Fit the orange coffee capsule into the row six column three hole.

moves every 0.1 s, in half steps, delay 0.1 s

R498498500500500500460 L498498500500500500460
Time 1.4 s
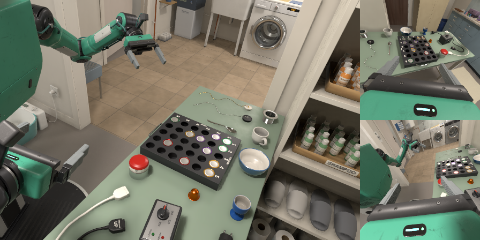C537 R451592340516528595596517478110e391653279 L487611472554544428421497439110e393642551

R500498500500500500460 L503502488502498500500
R501498502500500502460 L509508469503498503500
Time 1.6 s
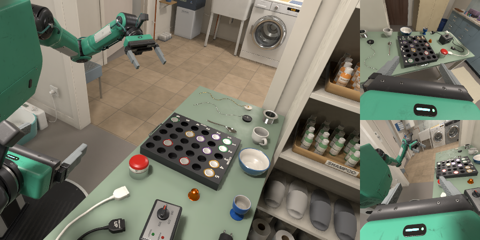C537 R451592340516528595596517478092e391653278 L487611472554544428421497439100e393642551

R503500503501502504500 L520516443507496506500
R505500503501502504500 L529522421508494508500
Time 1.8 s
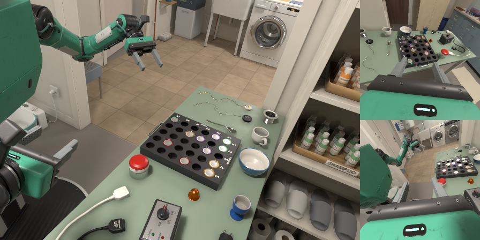C537 R452592341516529594596518478063e391652278 L489613468554546429422497438070e395640551

R507500506501502506500 L533526407510492509500e607492474
R509500506502502507500 L533526403512492509500e616518445
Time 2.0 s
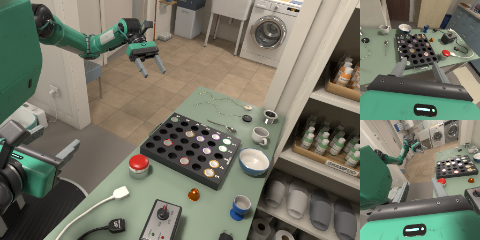C537 R452592341516529594595520477063e391652278 L493615459554550432423497436070e404637552

R511500507502502509500 L534526401512492511500
R513498507502502509500 L534526401510492511500
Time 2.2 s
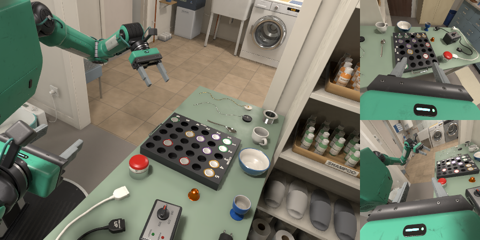C537 R454592342516528595594523477063e392652278 L497618449554555436425497434070e416639547

R512498509502504511500 L534528399510492509500
R514500510502504511500 L534526401512492509500
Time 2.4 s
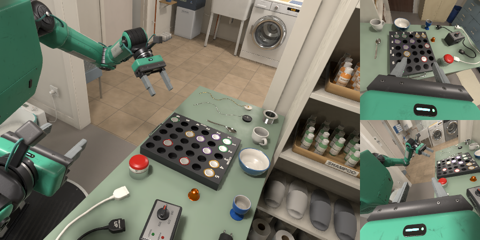C537 R455592343516528595593527476063e393651278 L501622439554559440428496431070e427642538

R514500510502504511500 L532526401512490509500
R516498510502504511500 L534526399512490511500
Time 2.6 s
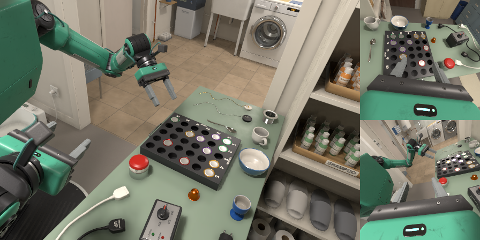C537 R457592344516529594592531475063e394650277 L505625428553564444430496429070e437644528

R516498510502504511500 L534528401512492511500
R516498512502502511500 L533528403512492509500
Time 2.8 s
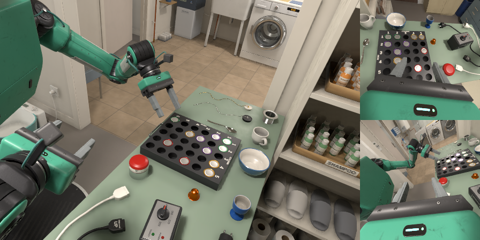C537 R459592345516529594590535474063e395650277 L509628418552568449433496426070e446646516

R514500512502502511500 L533530405510492509500
R512498511502504511500 L533530405510492509500
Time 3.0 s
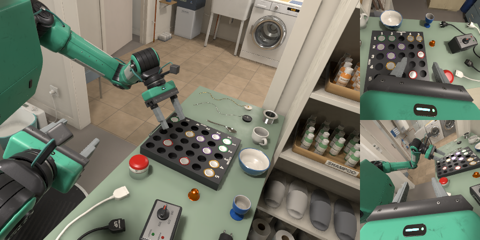C537 R461592346516529594589538474063e396649277 L513631408551572453435497424070e453645505

R510498509502504509500 L533534405510492511500
R508498508502502507500 L533536405510492511500e529490394
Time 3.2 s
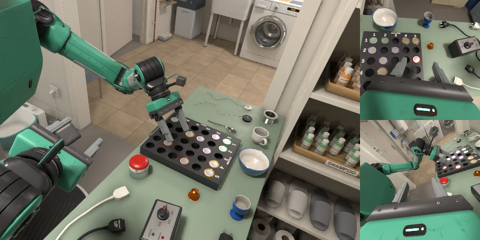C537 R462592347516529594586542472063e397648277 L517635397550576458437498422070e458645495

R508498508501502506500 L532538409510492509500e523488396
R506498508501502504500 L529536414510492509500
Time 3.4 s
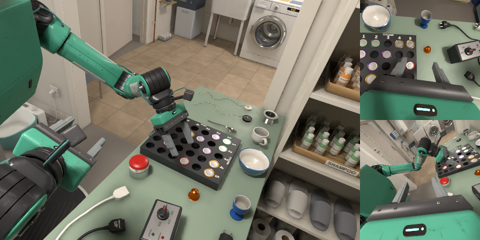C537 R463592348516529595585544472063e398648277 L521639387548579462439498420070e462643484

R504498507501502504500 L524532427508492508500e520476425
R503500505 L519524447507494506500e523468454
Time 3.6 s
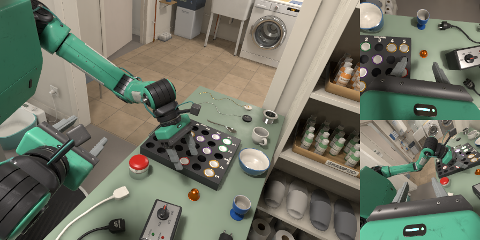C537 R464592348516529594584546472063e399647277 L524643378546582467442500419070e464641474

R501498504 L510514474e519474482
L504504493
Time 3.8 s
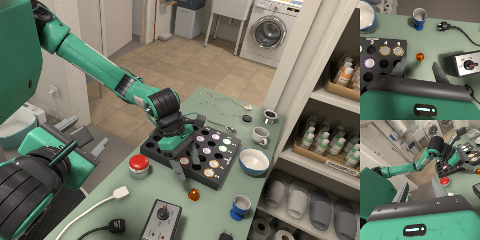C537 R465593348516529594584547472063e399647277 L526645373545584470443501418070e466638468

hold
hold
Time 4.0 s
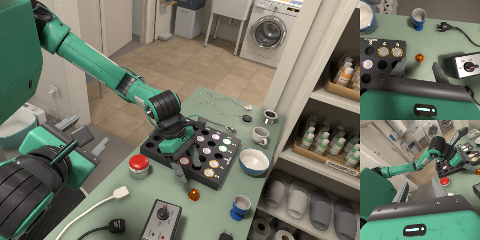C537 R465593348516529594584547472063e400647277 L526646373545584470444501417070e467637468

hold
hold
hold
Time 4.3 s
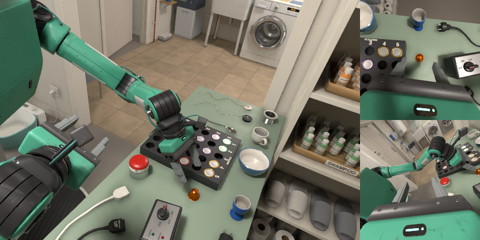C537 R465592348516529594584547472063e400647277 L526646373545584469443500418070e467637468

R497496503 L497496503
hold
L499496504
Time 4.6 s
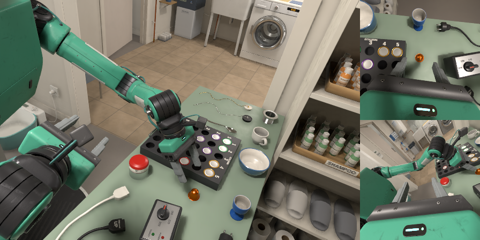C537 R465592349516529594584547472063e400647277 L526646373545584469443500418070e467637468

hold
hold
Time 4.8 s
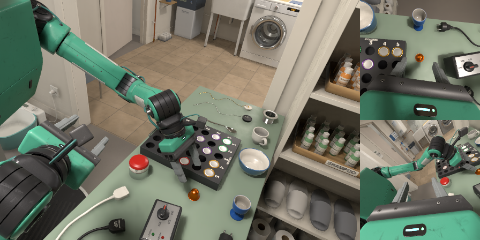C537 R465592349516529594584547472063e400647277 L526645373545584469443500418070e467637468

L505518495500500500482
L513540489
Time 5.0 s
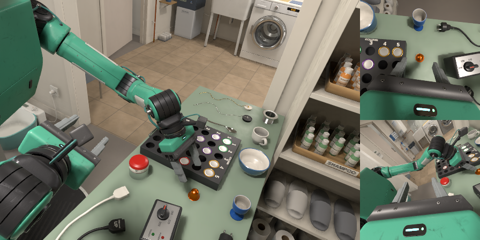C537 R465592349516529594584547472063e400647277 L526646373545584469443500418070e467637468

L520556484
L520556484
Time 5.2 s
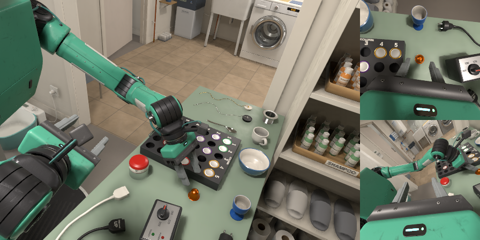C537 R465592349516529594584547472063e400647277 L528651371545584469443500418052e467638467

L515548487
R497498503 L510538492
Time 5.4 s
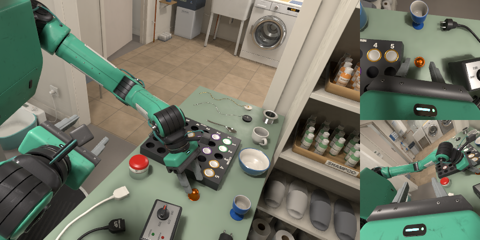C537 R465592348516529594584547472063e400647277 L531657369545584470443500418052e466639466

L505528497
L502518499
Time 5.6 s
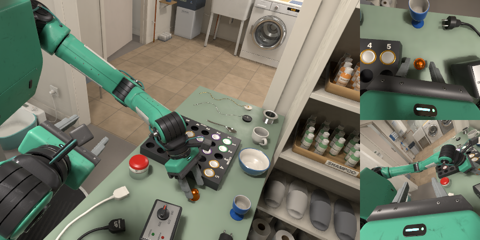C537 R465592349516529594584547472063e400647277 L532661369545584469443500418052e465640465

L502508500
hold
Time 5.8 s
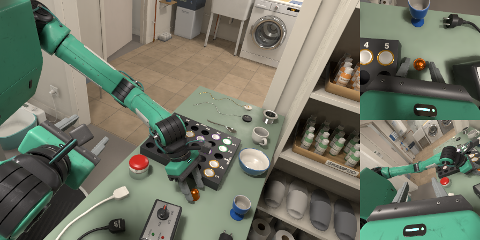C537 R465592349516529594584547472063e400647277 L532663368545584469443500418052e465640464

L500498502500500502500
L498498501500500502470
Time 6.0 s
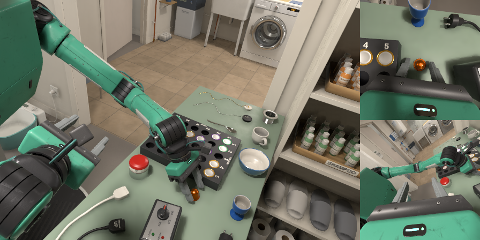C537 R465592349516529594584547472063e400647277 L532663368545584469443500418052e465640464

hold
hold
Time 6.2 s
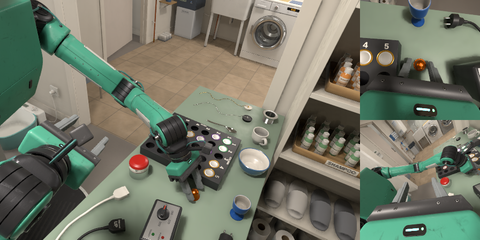C537 R465592349516529594584547472063e400647277 L532663368544584469443500418034e465640464

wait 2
L500498502500500500494
hold
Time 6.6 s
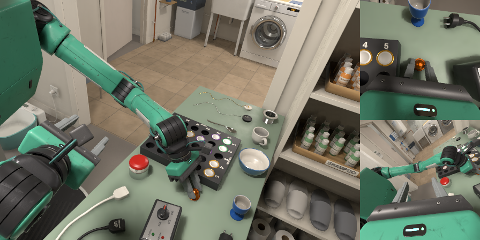C537 R465592349516529594584547472063e400647277 L532663368544584469443500418027e465640464

hold
hold
R508498508500502508500 L498476501493500496500
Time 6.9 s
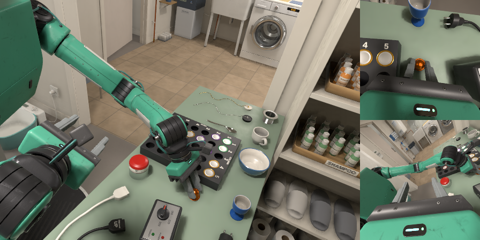C537 R465592349516529594584547472063e400647277 L532663368544584469443500418027e465640464

R521500515501504515500 L498452501483500492500
R533500524503506523500 L496430507476502490500
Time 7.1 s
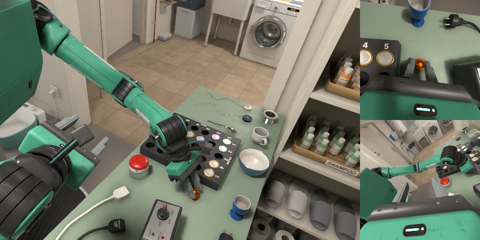C537 R465592349516529594583548471063e400647277 L532662368545583468443499418027e465640465

R542500529506508528500 L493422513470504489500
R548500532505510532500 L490426516466504488500e481524545
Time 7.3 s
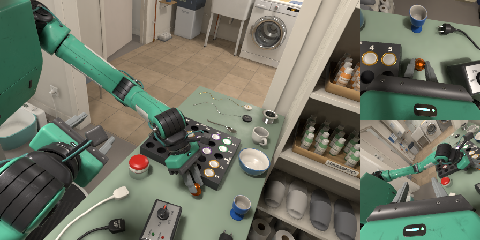C537 R469593351515529594578555470063e403646277 L532655368548579461443494418027e464641468

R550500532504510534500e547488517 L487438520464504485500
R552500533504510534500 L485444527462504485500
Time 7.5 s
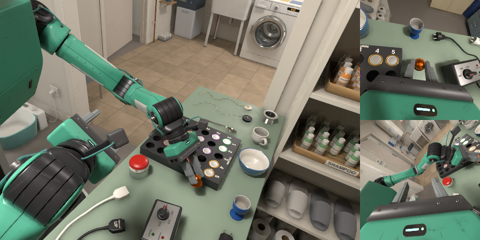C537 R474593354515529594570564469063e407644278 L531647370551571451441487420027e463643473

R552500533506510534500 L482448533462504485500
R550500532506510534500 L481450535464504485500
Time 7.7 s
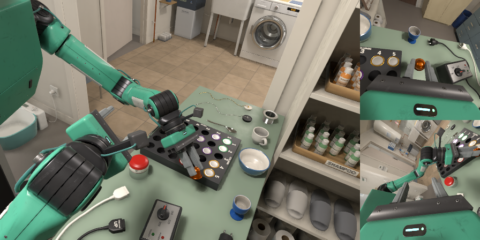C537 R478593357515530594563571468063e412643280 L530643372553564444440482422027e460647478

R550500532504510534500 L479452536464504485500
R550500532505510532500 L479452538464504485500
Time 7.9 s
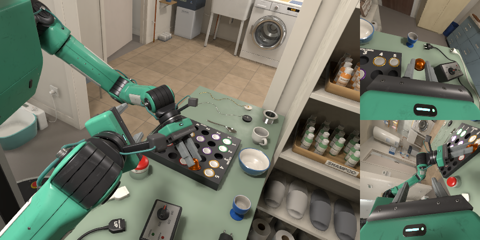C537 R485593361514530594549581467063e417641282 L528636376556550434437474427027e456650484

R550500532505510532500 L478452540462504485500
R550500532504510534500 L478450542462504485500
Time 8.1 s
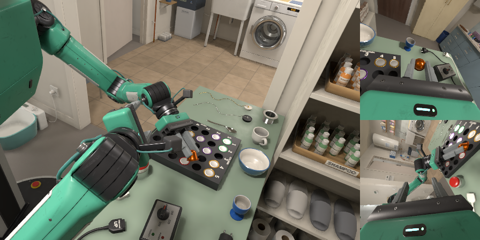C537 R491594364514530594538587467063e421640283 L526631380557539428434469431027e451654489

R547500534504510534500 L478450542464504485500
R545500537506510534500 L478450542464504485500
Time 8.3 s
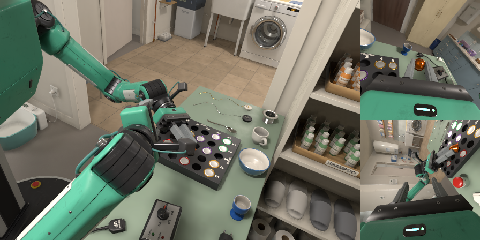C537 R496594368513530594525591467063e426638286 L523626384558525423432464437027e446657494

R540500540506510534500e537494534 L478450542462504485500
R535500541504510534500 L478450542462504485500
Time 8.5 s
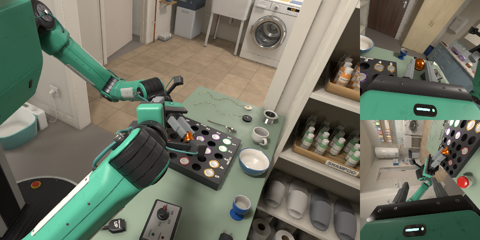C537 R501594371513530595512594468063e430636288 L521621389558512420429460442027e441659499

R532502545504510534500 L478450542464504485500
R530502546505510532500 L475450543464504485500
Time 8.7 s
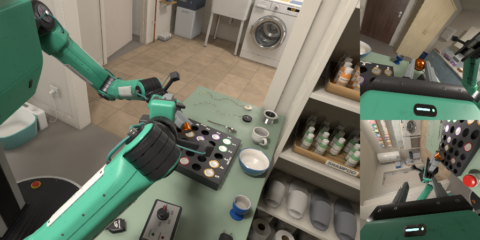C537 R505595376512530595499595470063e433636292 L519616393557498418426457449027e437660503

R525502549505510532500 L475450543464504485500
R521500550504510534500 L477450544464504485500
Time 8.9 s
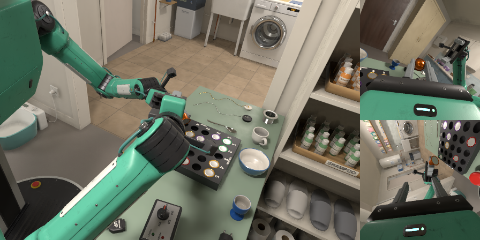C537 R508595381512530595487595472063e436635295 L516611397556485418423455456027e434660508

R518502552504510534500 L475452543464504485500
R514502553505510532500 L475452545464504485500
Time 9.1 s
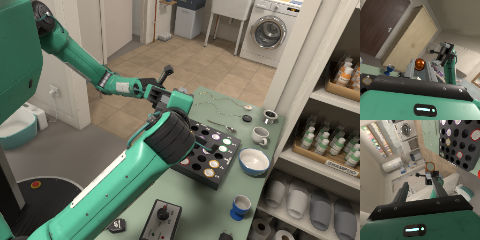C537 R511595386511530595474593474063e439634298 L514606402553472420419454463027e432658513

R511500550505510530500 L478456542468504486500e509464547
R505500540505508524500 L482464533474504490500e507474530
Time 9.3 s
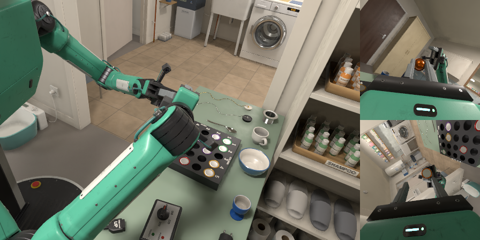C537 R513596392511530595462589476063e442633300 L512601407550459424417454470027e432655519

R504500528503504515500 L485474521481502491500e504484517
R499498512501502506500 L491486510491500496500e504490509
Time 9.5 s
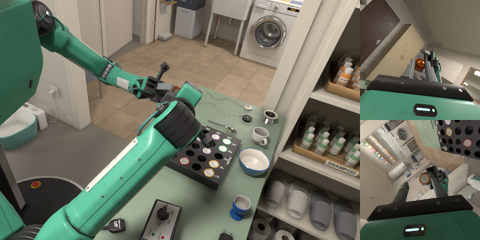C537 R514596396511530595453586479063e443633303 L510597411547450428414455475027e433652523

R497498503 Le503496503
hold
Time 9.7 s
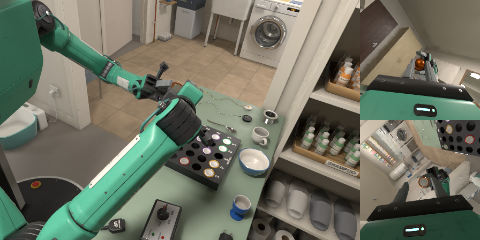C537 R514596398511530595450584480063e444632304 L509596412546446430413456477027e433651524

hold
L498498500
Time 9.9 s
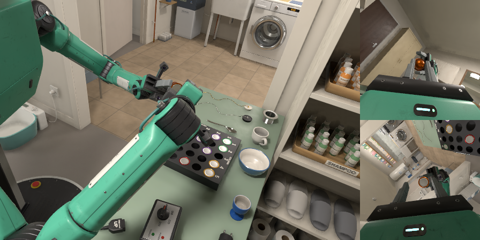C537 R514596398511530595450584480063e444632304 L509596412546446430413456477027e433651524

hold
R499498498 L497496497
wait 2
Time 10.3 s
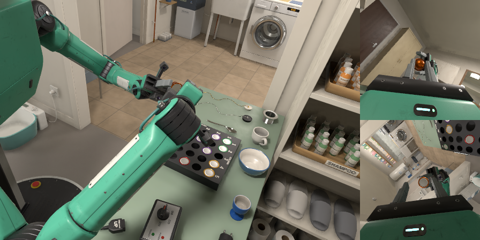C537 R514596398511530595450584480063e444632304 L509595412546446430413456477027e433651524

R496498499
hold
R496500501502500500489
R492504517
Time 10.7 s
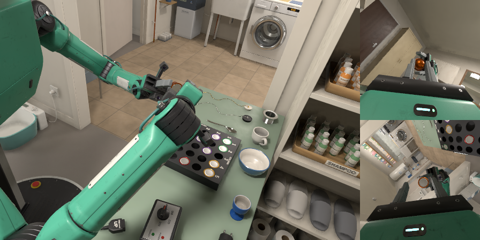C537 R514596398511530595450584480063e444633304 L509595412546446430413456477027e433651524

R486510534500500500500e503514521
R484510539 L498498500
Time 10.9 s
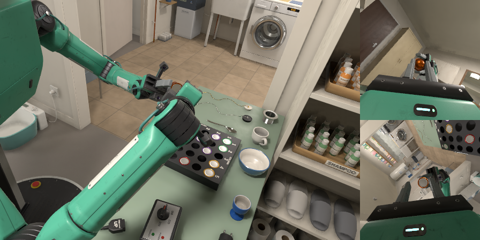C537 R513597399511529595450584480052e444633304 L509595412546446430413456477027e433651524

R485508538
R488506532
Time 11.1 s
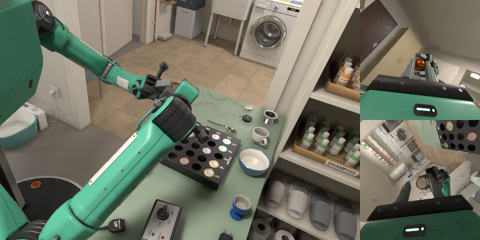C537 R512598403511529595450584480052e444635307 L509595412546446430413455477027e433652524

R490502524
R492500515
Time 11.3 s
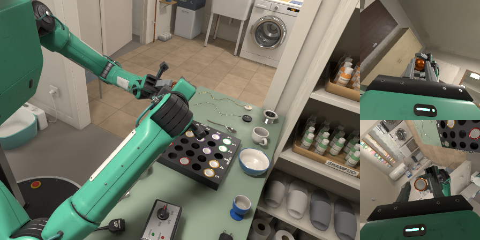C537 R511599407511529595450584480052e444635308 L509595412546446430413455477027e433652523

R495498505
hold
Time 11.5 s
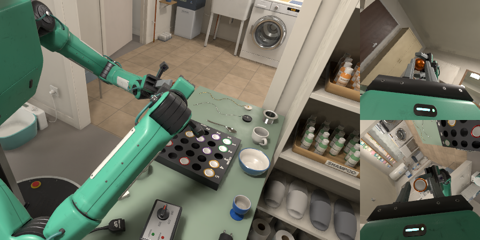C537 R510599409511529595450584480052e445636309 L509595412546446430413455477027e433652523

R498498500500500500480
hold
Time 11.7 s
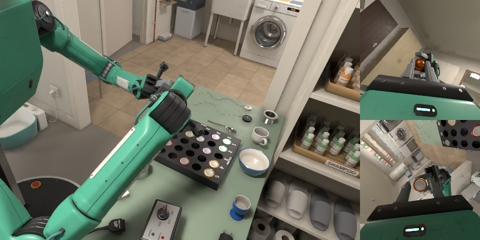C537 R510599409511529595450584480052e445636309 L509595412546446430413455477027e433652523

hold
hold
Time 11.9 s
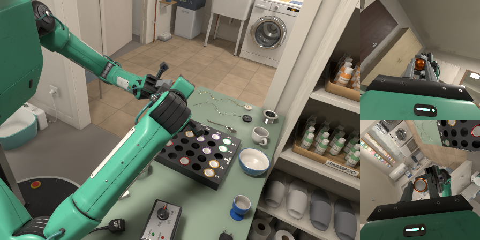C537 R510599409511529595450584480036e445636309 L509595412546446430413455477027e433652523

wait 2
L498498500500500500518
hold
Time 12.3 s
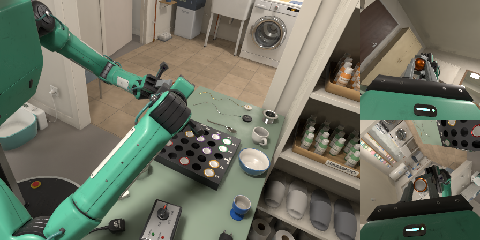C537 R510599409511529595450584480036e445636309 L509595412546446430413455477027e433652524

hold
hold
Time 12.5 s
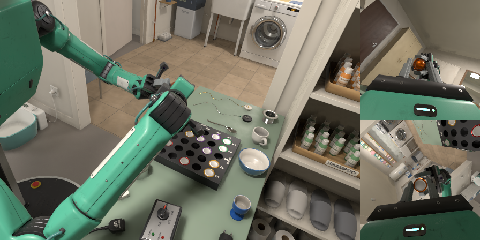C537 R510599409511529595450584480036e445636309 L509595412546446430413455477045e433651524

R500498490499498498500 L494498507500500500515
R505500472493496494500 L491500522
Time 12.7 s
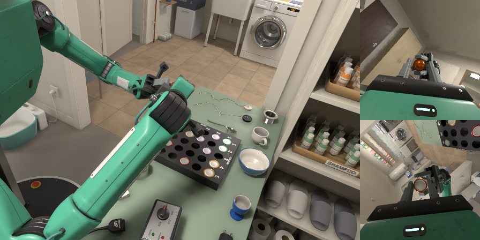C537 R510599409511529595450584480036e445636309 L509595412546446430413455477045e433651524

R504506468486492488500 L482502543
R499514477481490483500 L469502560
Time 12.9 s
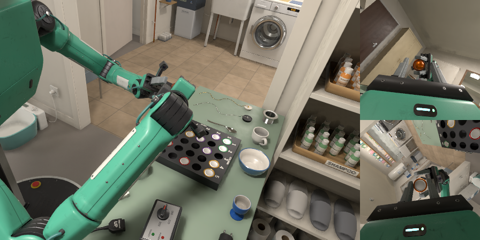C537 R511599408511530595451585479036e445635308 L508595413546446430414455477060e432650526

R493520494478486480500 L460502573e454460573
R488526507475486477500 L451502577
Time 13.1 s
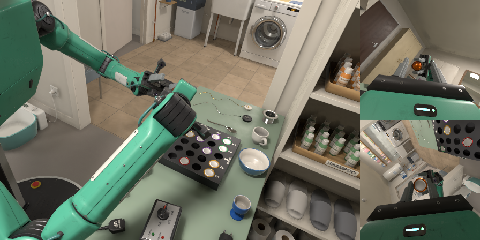C537 R511601404509537593458586470036e445632306 L505596420547446430414455477060e428647533

R486528517475486477500 L446500571
R484530523475486477500 L448500564
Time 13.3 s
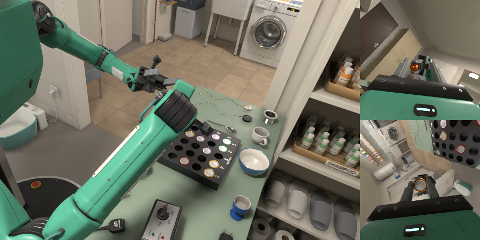C537 R510604404507544589467586460036e446630306 L500597428546446430414455477060e422642541

R484532523474484479500 L454500553
R484532523474484479500 L466500539
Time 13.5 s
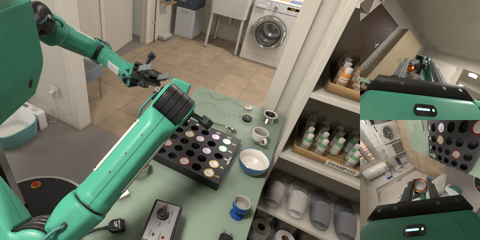C537 R509607407507551585476584451036e448628306 L495597435546446430414455477060e415637548

R484532523475486477500 L480498522
R486530523475486477500 L490498508
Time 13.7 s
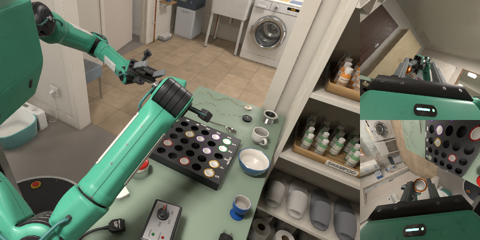C537 R507611409506559581485580442036e450626307 L491597439546446430413455477060e411632553

R487532521475486477500
R485532521476484478500
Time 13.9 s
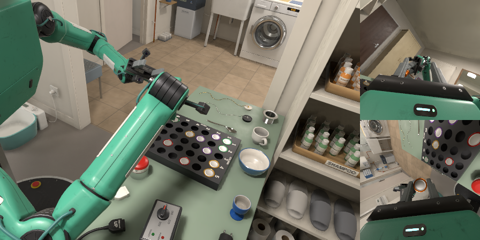C537 R506614412507566575495575435036e451624309 L490597441546446430413455477060e410630554

R485532521476484478500
R487532521475486477500
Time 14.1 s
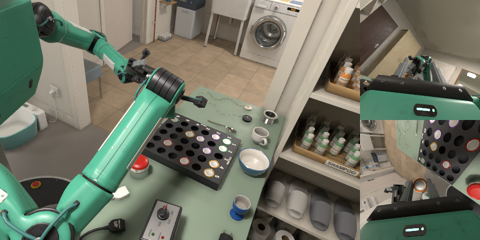C537 R505618414508571570505569428036e453623310 L490597441546446430413455477060e410630554

R487532520475486477500
R487532520475486477500
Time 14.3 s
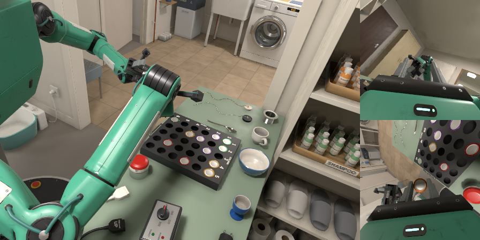C537 R503621417511577563515562423036e454621312 L490597441546446430413455477060e410630554

R488532518475486477500
R488534518475486477500
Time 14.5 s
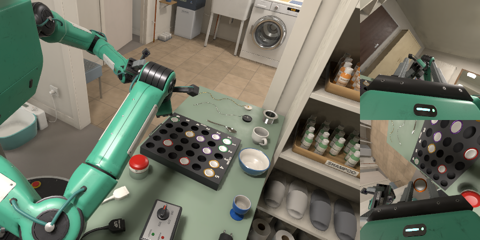C537 R502625419514581557524553419036e455619313 L490597441546446430413455477060e410630554

R488536518474484479500
R490532516476484480500
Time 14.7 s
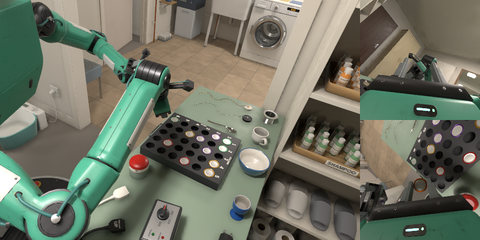C537 R501629421518585550532543415036e457617315 L490597441546446430413455477060e410630554

R490532514476486478500
R490534514475486477500
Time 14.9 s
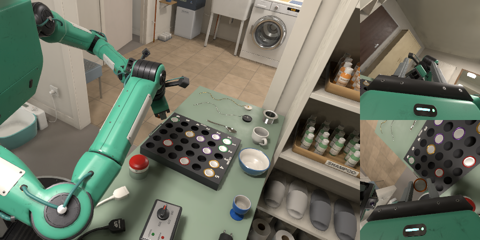C537 R500632423522588543540532414036e458616317 L490597441546446430413455477060e410630554

R492534517475486477500
R492532515476486480500
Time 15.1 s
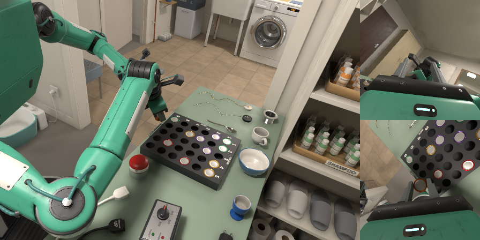C537 R500636424527589536547521414036e459615320 L490597441546446430413455477060e410630554

R493528511481488483500
R494518507487490487500
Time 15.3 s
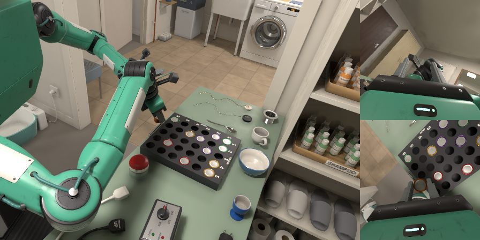C537 R499640426532590530552509415036e461613322 L490597441546446430413455477060e410630554

R495510503492494492500
hold
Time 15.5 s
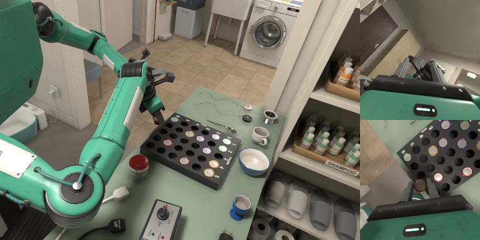C537 R499642427536590526556502417036e461613324 L490597441546446430413455477060e410630554

hold
hold
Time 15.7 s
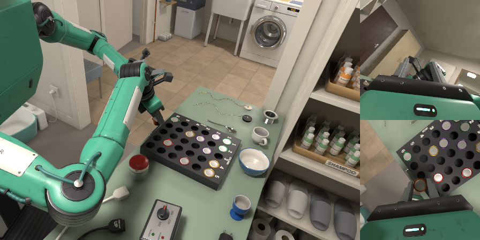C537 R499643428537590525557500418036e461612324 L490597441546446430413455477060e410630554

R509508504
R522520511
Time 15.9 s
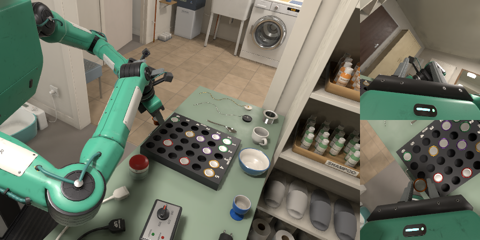C537 R499643428537590525557500418036e461612324 L490597441546446430413455477060e410630554

R529530517
R527532515
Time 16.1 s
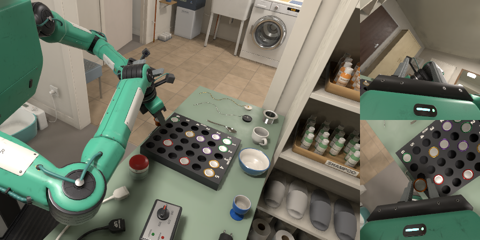C537 R501645429536590525557500418036e462613326 L490597441546446430413455477060e410630554

R519532509
R507532504
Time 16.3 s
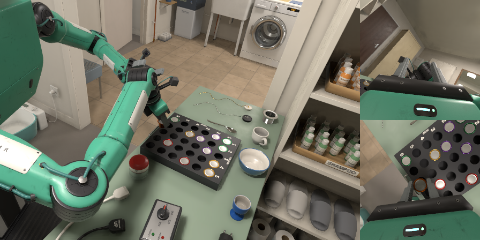C537 R503648430536590525557500418036e462614328 L490597441546446430413455477060e410630554

R500530500
R498526500
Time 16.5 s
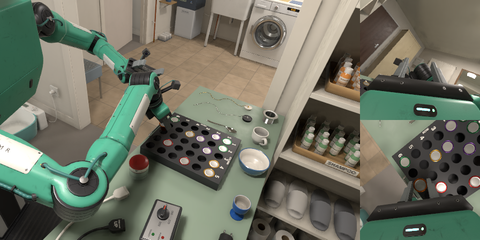C537 R505652431536590525557500418036e461616329 L490597441546446430413455477060e410630554

R499520498
R499514498
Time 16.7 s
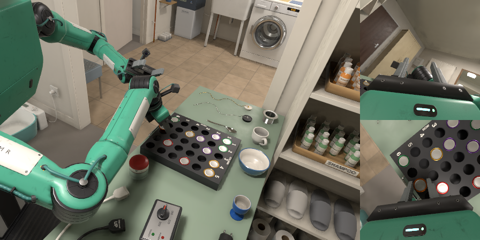C537 R505655431537590525557500418036e461618329 L490597441546446430413455477060e410630554

R499508498
hold
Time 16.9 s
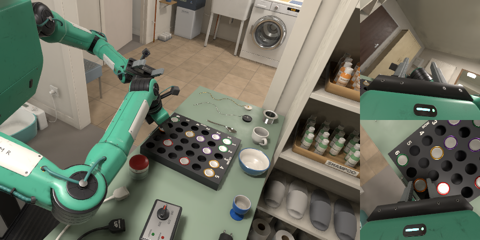C537 R505657431537590525557500418036e460618329 L490597441546446430413455477060e410630554

hold
hold
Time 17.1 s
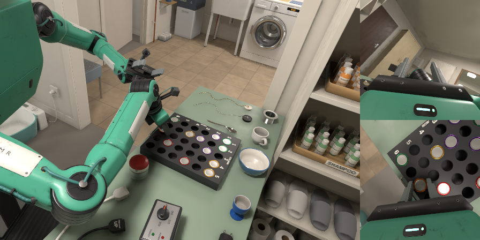C537 R505658431537590525557500418036e460619329 L490597441546446430413455477060e410630554

R498496500500500500515
R498496500500500500511
hold
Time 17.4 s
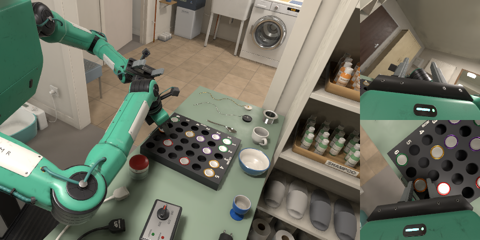C537 R505658431536590525557500418037e460619329 L490597441546446430413455477060e410630554

hold
hold
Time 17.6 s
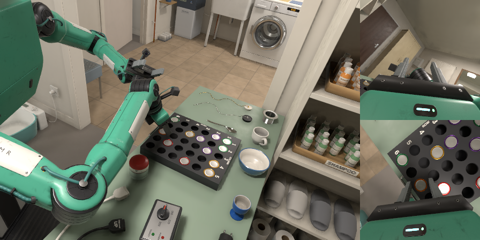C537 R505658431536590525557500418047e460619329 L490597441546446430413455477060e410630554

R499496498
R495484495500500498513
R490464489
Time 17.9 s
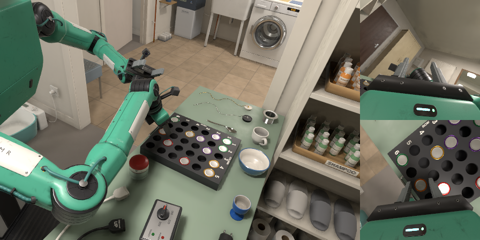C537 R505657431536590525557500418047e460618329 L490597441546446430413455477060e410630554

R484442480
R477424468
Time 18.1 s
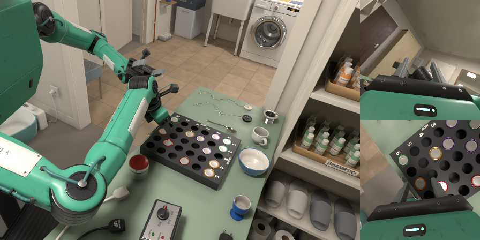C537 R504653430537589525557500418060e460617328 L490597441546446430413455477060e410630554

R471416458
R467414451
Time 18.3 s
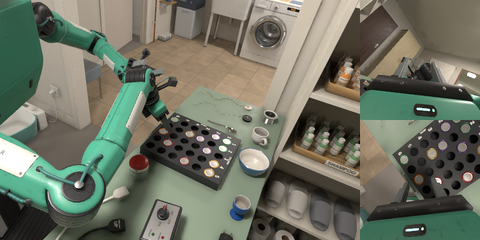C537 R502644426537589526557500418060e461614325 L490597441546446430413455477060e410630554

R469426456
R475446465 L499498498
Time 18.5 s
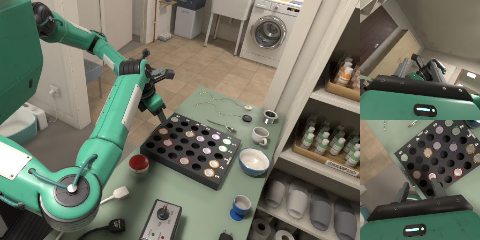C537 R499636421537589526557500418060e461610320 L490597441546446430413455477060e410630554

R483468477
hold
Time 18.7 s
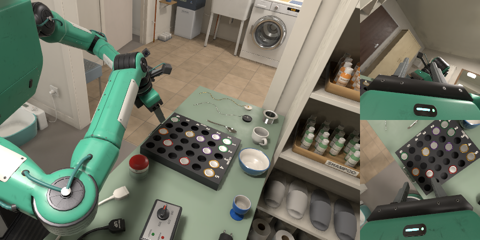C537 R497631418537589526557500418060e461607317 L490597441546446430413456477060e410630554

R497494497
hold
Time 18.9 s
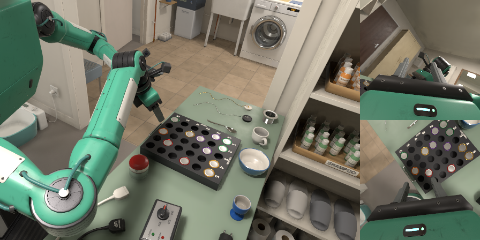C537 R496630418537589526557500418060e461606316 L490597441546446430413455477060e410630554

hold
hold
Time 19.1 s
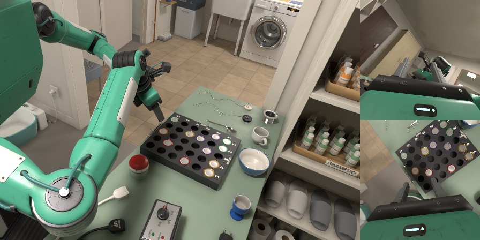C537 R496630418537589525557500418060e461606316 L490597441546446430413455477060e410630554

hold
hold
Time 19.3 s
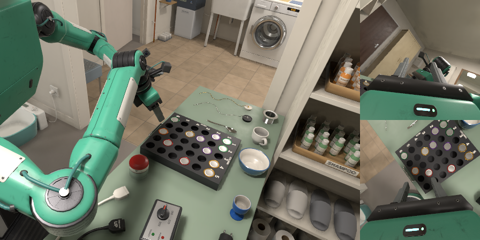C537 R496630418537589525557500418060e461606316 L490597441546446430413455477060e410630554

hold
hold
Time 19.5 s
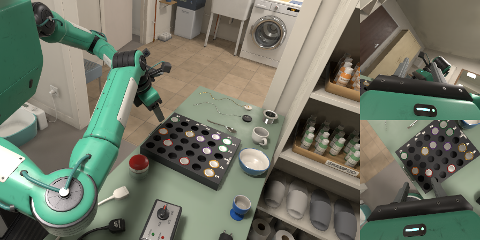C537 R496630418537589525557500418060e461606316 L490597441546446430413455477060e410630554

hold
hold
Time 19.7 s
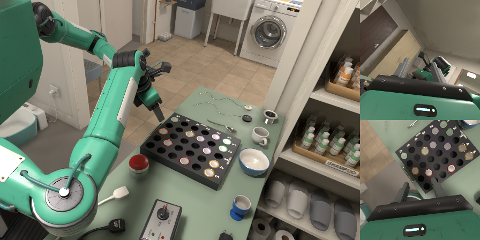C537 R496630418537589525557500418060e461606316 L490597441546446430413455477060e410630554

done
